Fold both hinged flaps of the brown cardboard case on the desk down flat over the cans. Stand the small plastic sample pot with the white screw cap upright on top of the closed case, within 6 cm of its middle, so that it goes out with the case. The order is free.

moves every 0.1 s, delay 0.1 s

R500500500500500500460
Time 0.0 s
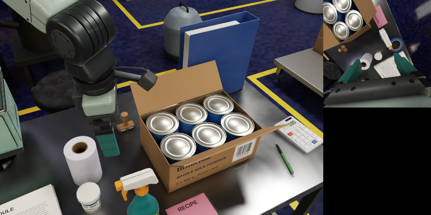C541 R473609350507599508512507401094e402524382

R509501499501499498460
R522503498503498494460
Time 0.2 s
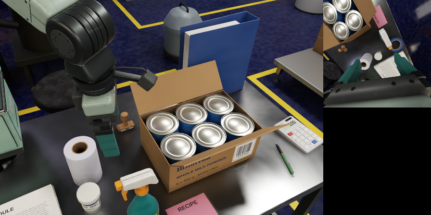C541 R474609350507599508512507401087e402524382

R537507497506497490460
R548511496508497487460
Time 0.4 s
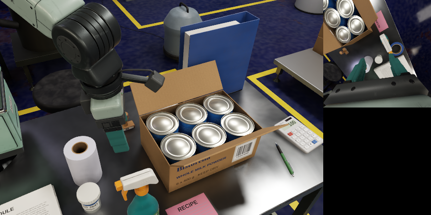C541 R480610350512599511514510402059e404525380

R553516496508496485460
R555520496507496484462
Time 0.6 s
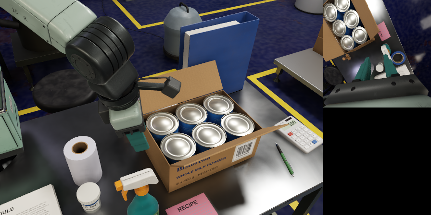C541 R491613349521596518518514403031e408530376

R552525496507496485500
R550529496507497485500
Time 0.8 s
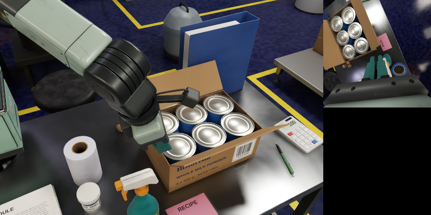C541 R502618348531592524523517404002e413538371

R547533498506497486500
R545536502506497486500
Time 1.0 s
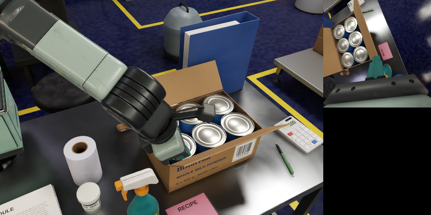C541 R513624347540587529527519406000e418547365

R540537506505498486500
R536537510505498487500
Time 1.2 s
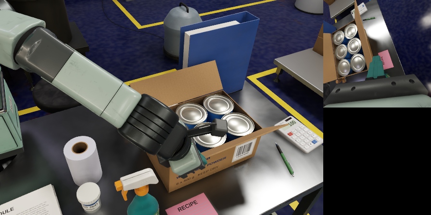C541 R522632348547582534531520407000e422558361

R525528514504498489500
R512517517504498490500
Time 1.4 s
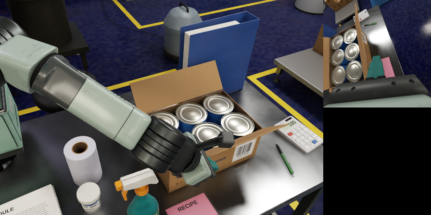C541 R529640351553576537535521409000e425568359

R499500522503499492500
R490489528501500495500
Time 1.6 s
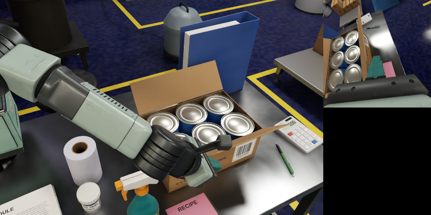C541 R530642355558571540537521410000e426571358

R485485534500501497500
R482488537499501497500
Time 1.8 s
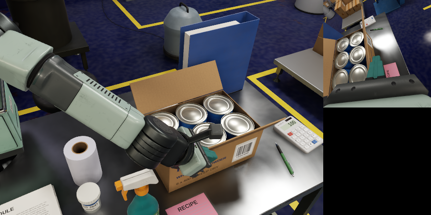C541 R527638363561569540537520409000e422559358

R481492538499501496500
R481497538499501496500
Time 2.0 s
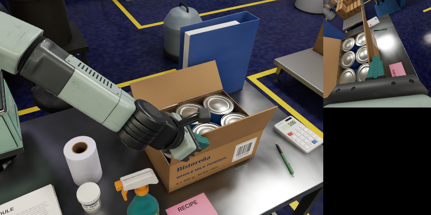C541 R524637370562568539537518409000e420555359

R481505537499502496500
R482513536499502495500
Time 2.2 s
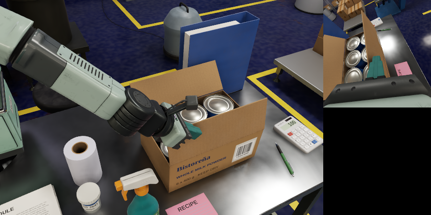C541 R519637380566565537536515408000e415550356

R484522532499501495500
R485528529499501496500
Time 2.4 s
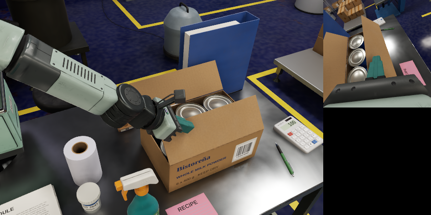C541 R516640385568564536536514408000e413551352

R490526521499501496500e492565456
R494524514499501495500e495557473
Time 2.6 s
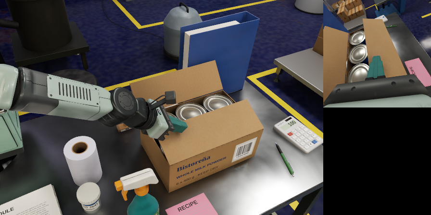C541 R513647391570562535535512407000e411564339

R497519508499501496500e498541485
R499513504e499524493
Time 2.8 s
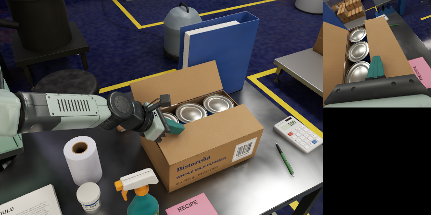C541 R512652394573560533535509407000e410580332

R500507501e500510498
Re500504499
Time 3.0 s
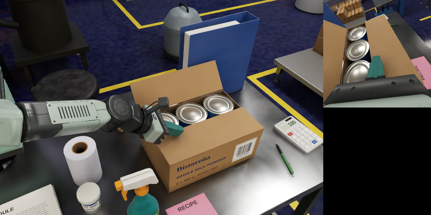C541 R512654394573560533535509407000e410582331

hold
hold
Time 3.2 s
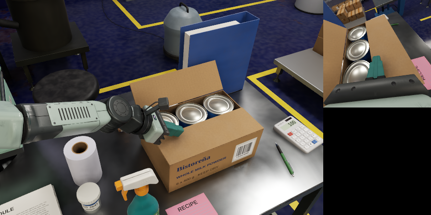C541 R512654394573559533535509407000e409583331

R496491507
R491480516499499501500
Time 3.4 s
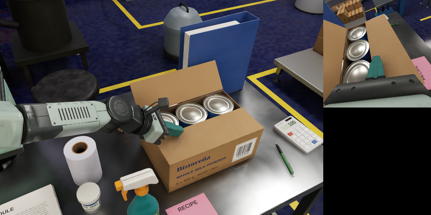C541 R511654394573560533535509407000e409583331

R485472527498499501500
R479470536498499501500
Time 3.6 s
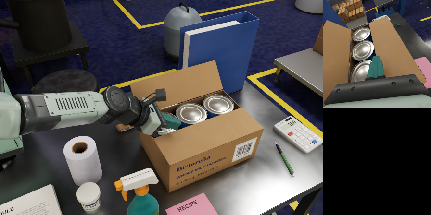C541 R509648399572560533536509407000e409579332

R475471541498498501500
R474472543498498500500
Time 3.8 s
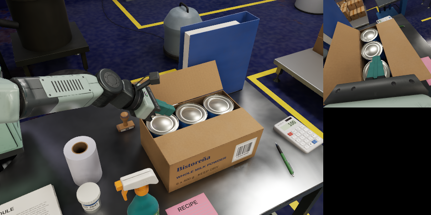C541 R504642407572561533536507407000e410574333

R475475543499498500500
R475477544499498500500
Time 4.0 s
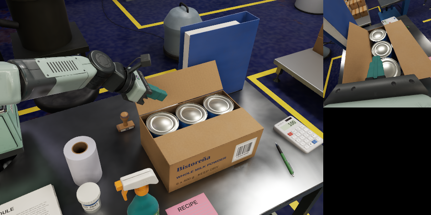C541 R498636416572562533538506408000e410569336

R473482546498498500500
R472488546498498500500
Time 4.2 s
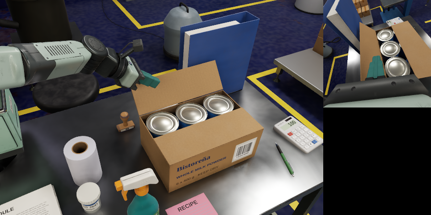C541 R492631426571562534539505408000e412566339

R476499540e516504519
R479510535499498499500
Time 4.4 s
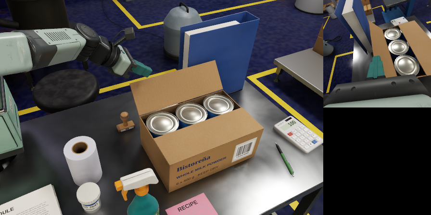C541 R486629436571562534540504409000e415563344

R485524523
R490532513500499500500
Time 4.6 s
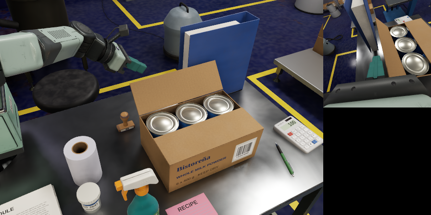C541 R482632443571562534542503409000e419566348

R496529501
R503517490
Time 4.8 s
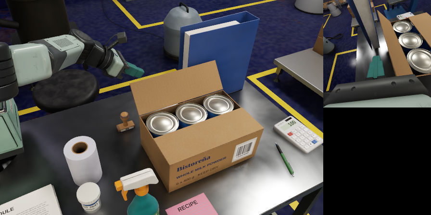C541 R481640445570562535542503409000e422572350

R509503479
R514489471500501499500
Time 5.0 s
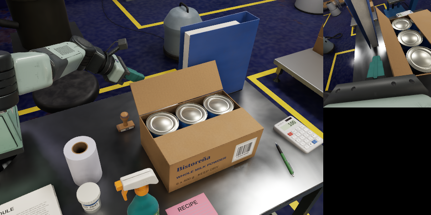C541 R482642442570562535542503409000e422575349

R517484465
R518487463499501499500
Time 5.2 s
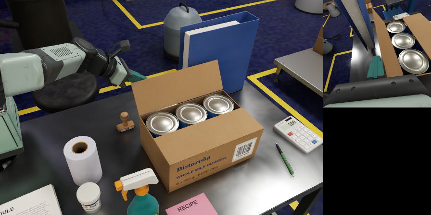C541 R485639435571561534541503409000e419573345

R520492461
R520498460499501499500
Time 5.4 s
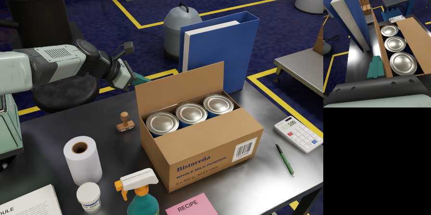C541 R490636424572561533540502409000e412568339

R519506460499502499500
R518513462498502499500
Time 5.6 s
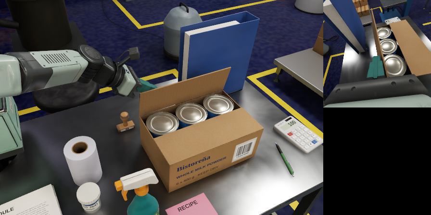C541 R493637418573561532540501408000e411567337

R516522467498502499500
R513529472499502499500
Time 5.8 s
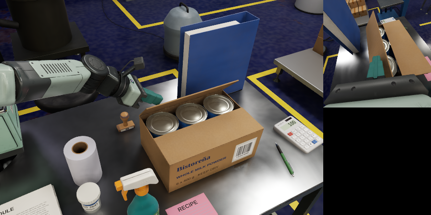C541 R497640410573561530538499408000e409568335

R509530481499502499500
R506527488
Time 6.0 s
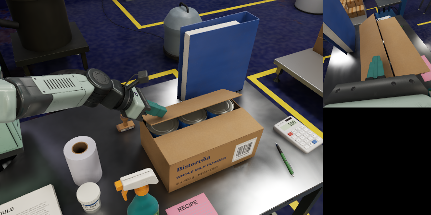C541 R500647404574561529537499407000e408574332

R503519494
R501511497
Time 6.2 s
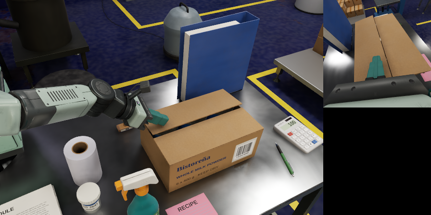C541 R501653402575561528536498407000e409581331

R500505500
hold
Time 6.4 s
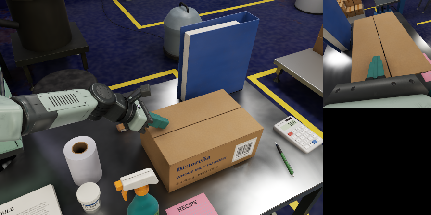C541 R501654402575560528536498407000e409582331

hold
hold
R493493494500501501540
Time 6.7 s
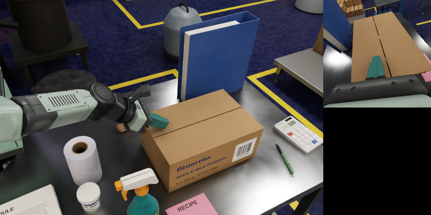C541 R501654402575560528536498407000e409582331

R485485486500501501540e484484489
R476482475500501501540e472480481
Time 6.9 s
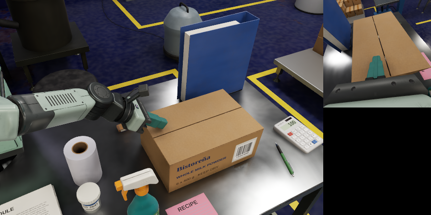C541 R499652400575561527536498407000e408581330

R469488466500500502540e463479477
R465494461500500502540
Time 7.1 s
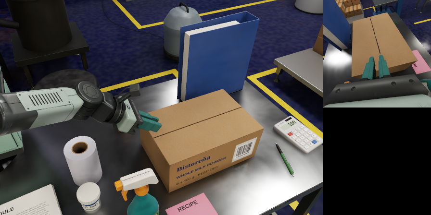C541 R493648394574561527535498406022e402577326

R463500459500501502540
R464505460500501501540
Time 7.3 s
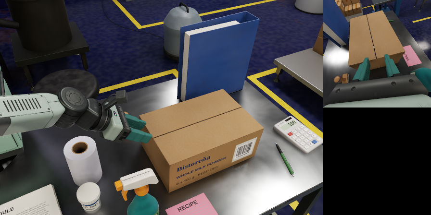C541 R485647385574562527535499406050e393573321

R464507459500501501500
R465509458
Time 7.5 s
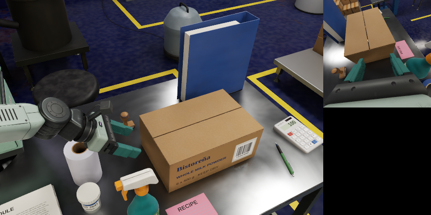C541 R477649376574563526534499406079e383572316

R465510458501500501500
R464514461501500502500
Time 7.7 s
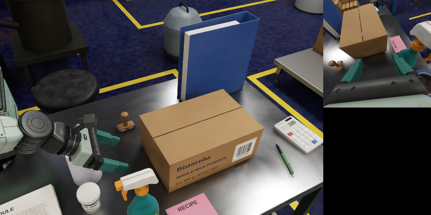C541 R468651365573563526534500406083e367571310

R463518465500501501500
R463523476500501501500
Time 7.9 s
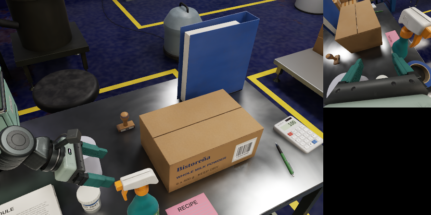C541 R462654359573564526533500406083e363571309

R465526488500501501500
R474522499
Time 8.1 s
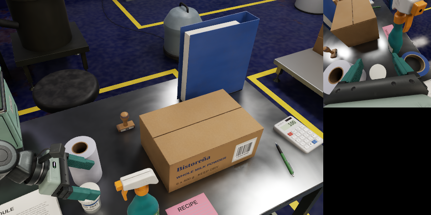C541 R454659354573564525533500405083e354575307

R482517505
R491509505
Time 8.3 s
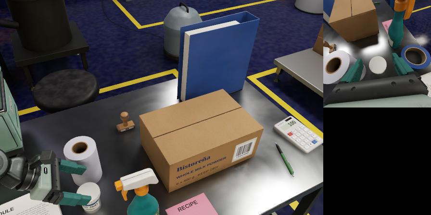C541 R448664355573564525532500405083e346582306

hold
hold
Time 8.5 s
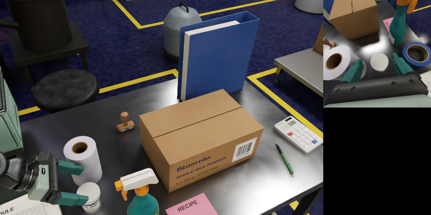C541 R447665356573564525532500405083e346583305

hold
R505511501
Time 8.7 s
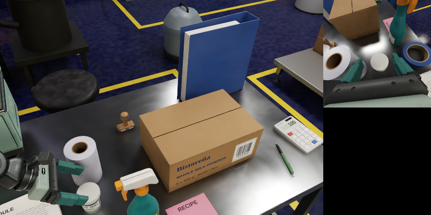C541 R447665355572564525532500405083e346583305

R511522502
R514526503
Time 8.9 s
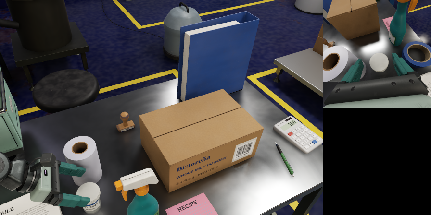C541 R449668356572564525532500405083e347585305

R514526502
R511522502499501500500
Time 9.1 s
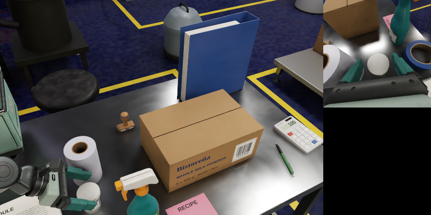C541 R452674356572564525532501405083e350591305

R507514502
R503507502
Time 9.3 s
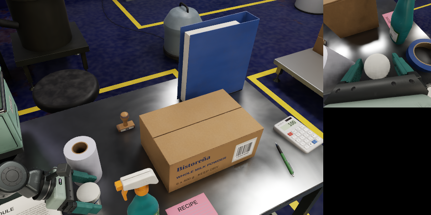C541 R454678357573564524532500405083e353596305

hold
hold
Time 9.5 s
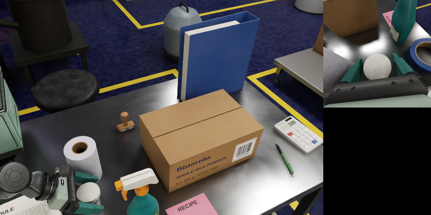C541 R455679357573564524532500405083e354599305

R500500499500500500460
R500500499500500500460
R500501500500500500460
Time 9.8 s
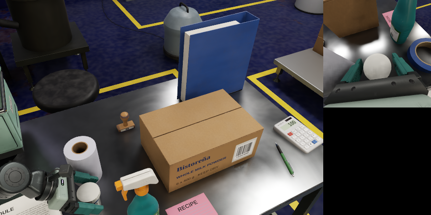C541 R454679357573564524532500405083e354599305

R500501500500500500460
R500500500500500500460
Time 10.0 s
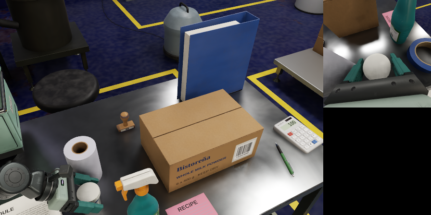C541 R454680357573564524532500405067e354599305

R500500500500500500490
R500500500500500500490
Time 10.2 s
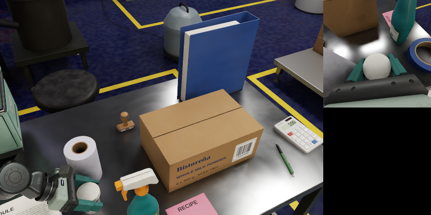C541 R454680357573564524532500405063e354599305

R500500500500500500490
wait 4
R501488500500499500500
R504474501500497500500
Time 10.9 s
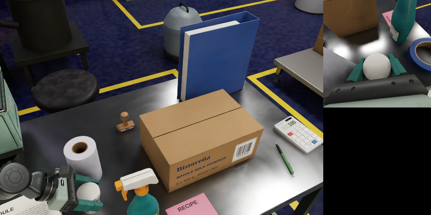C541 R454679357572565524532500405063e354599305

R510461501500496500500
R518455503500497500500
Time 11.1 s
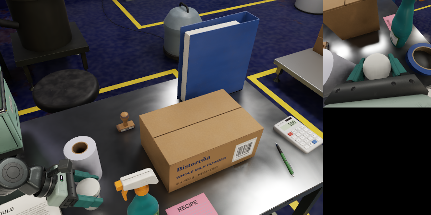C541 R457670357572564526535500406063e356587306

R527456507500498500500
R534460511
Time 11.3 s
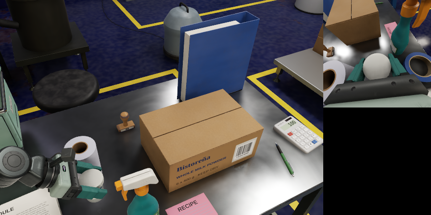C541 R460662358571565527536500407063e359581307

R537465517
R538469523
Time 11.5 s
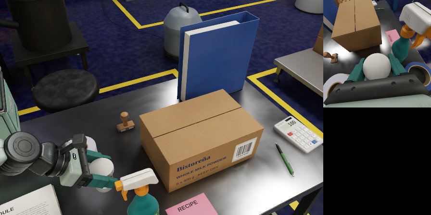C541 R468654361571565528536500407063e366572310

R538473528
R538476532
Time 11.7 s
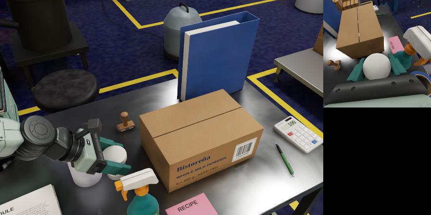C541 R476648366571565528536500407063e374565314

R538480534500501499500
R539484534
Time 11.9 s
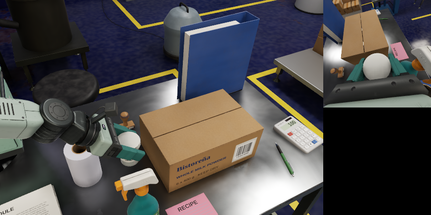C541 R484643373571565528536500407063e383561320

R541487534500501500500
R542490533
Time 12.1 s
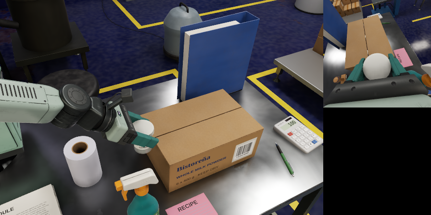C541 R493640381572564527536500407063e391559325

R542493532
R544497532500501500500
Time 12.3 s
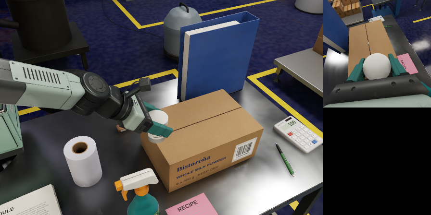C541 R505637390571565527535500406063e405556338

R544499530
R544501531
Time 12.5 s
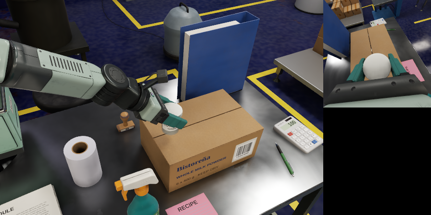C541 R515637397571565527535500406063e413555348

R542504530
R539508529500501499500
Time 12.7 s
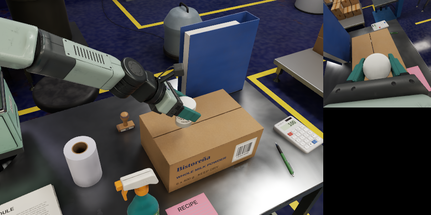C541 R524638404571565527535500406063e420555359

R529511522
R518513512
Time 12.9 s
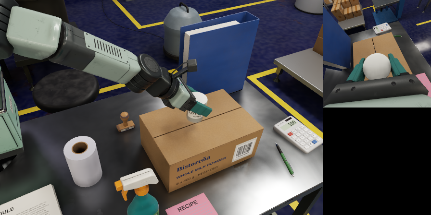C541 R530640409572564526534500406063e425558367

R510508505
hold
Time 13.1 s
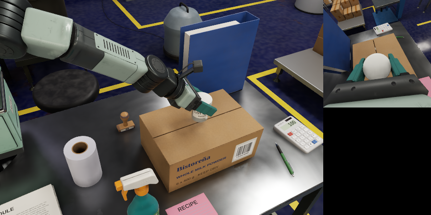C541 R533642411572564526534500406063e426559369

hold
hold
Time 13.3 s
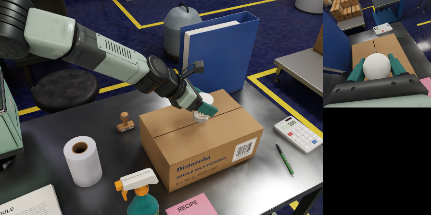C541 R533642411572564526534500406063e427560370

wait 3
R500501499
hold
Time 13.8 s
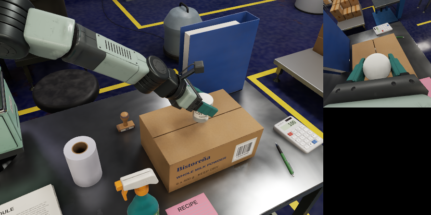C541 R533642410572564526534500406063e427560370

hold
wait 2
R499505500
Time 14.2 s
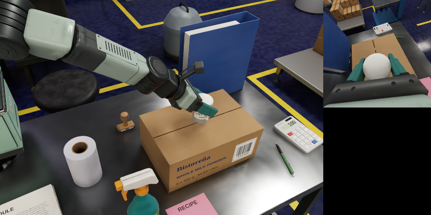C541 R533642410572564526534500406063e427560370

R499510500
R500510500
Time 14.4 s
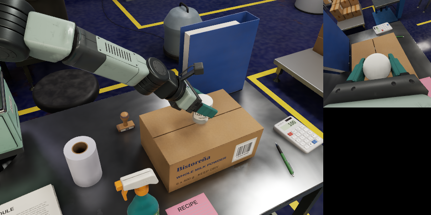C541 R533644410572564526534500406063e427563368

R501507500500500500531
hold
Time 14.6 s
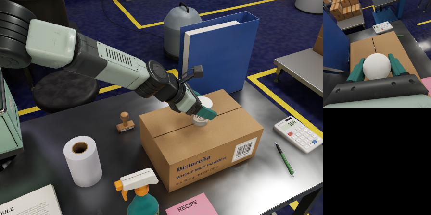C541 R533646410572564526534500406063e427564367

hold
hold
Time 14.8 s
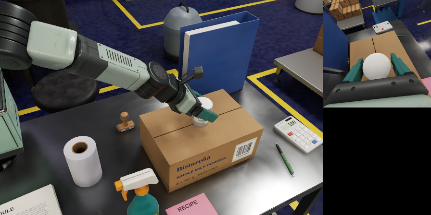C541 R533646410572564526534500406083e428565367

hold
hold
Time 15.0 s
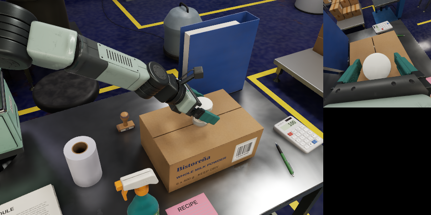C541 R533646410572564526534500406094e428565367

R499499499
R495492498
R490483497
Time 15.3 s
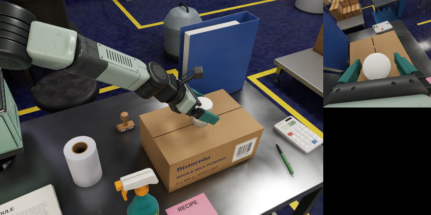C541 R533646410572564526534500406094e427564367

R484473495
R480466493
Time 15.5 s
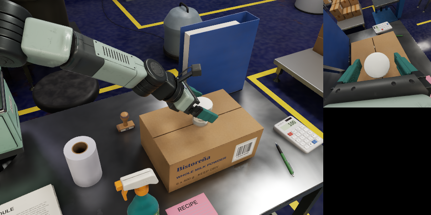C541 R530641409572564526534500406094e424558364

R479464493
R480466493
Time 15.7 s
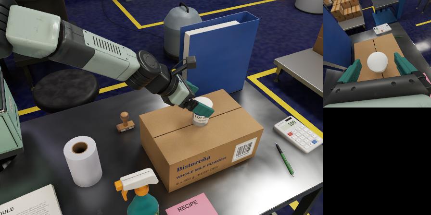C541 R527635408572564526534500406094e421554363

R485474494
R489482496
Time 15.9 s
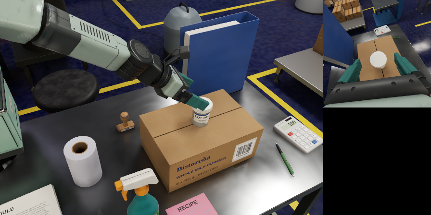C541 R521626406573564526534500406094e415543364

R494492499
hold
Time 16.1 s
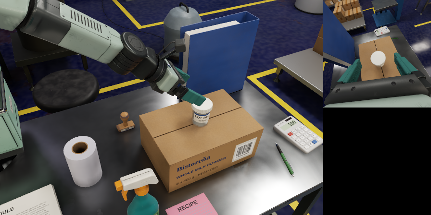C541 R520623405572564526534500406094e414542365

hold
hold
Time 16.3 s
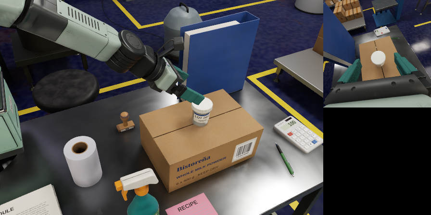C541 R519623405572564526534500406094e413541365

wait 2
R501499501
hold
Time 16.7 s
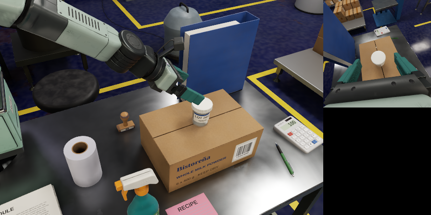C541 R519623405572564526534500406094e413541366

hold
hold
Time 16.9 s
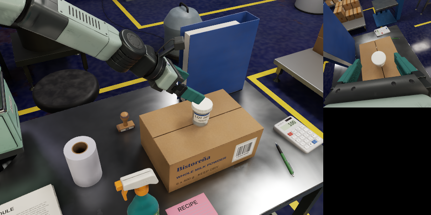C541 R519623406572564526534500406094e413540366

hold
hold
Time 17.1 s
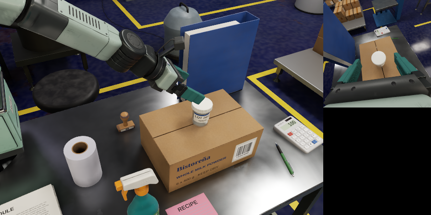C541 R519623406572564526534500406094e413540366

hold
hold
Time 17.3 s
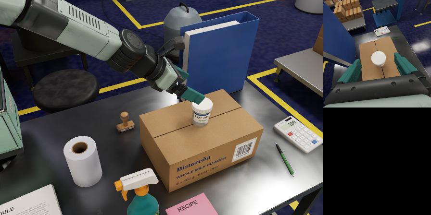C541 R519623405572564526534500406094e413540366

hold
hold
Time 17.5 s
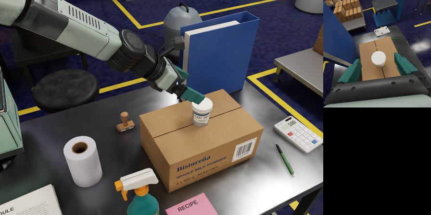C541 R519623405572564526534500406094e413540366

hold
hold
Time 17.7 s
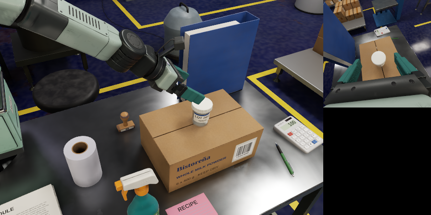C541 R519623405572564526534500406094e413540366

done
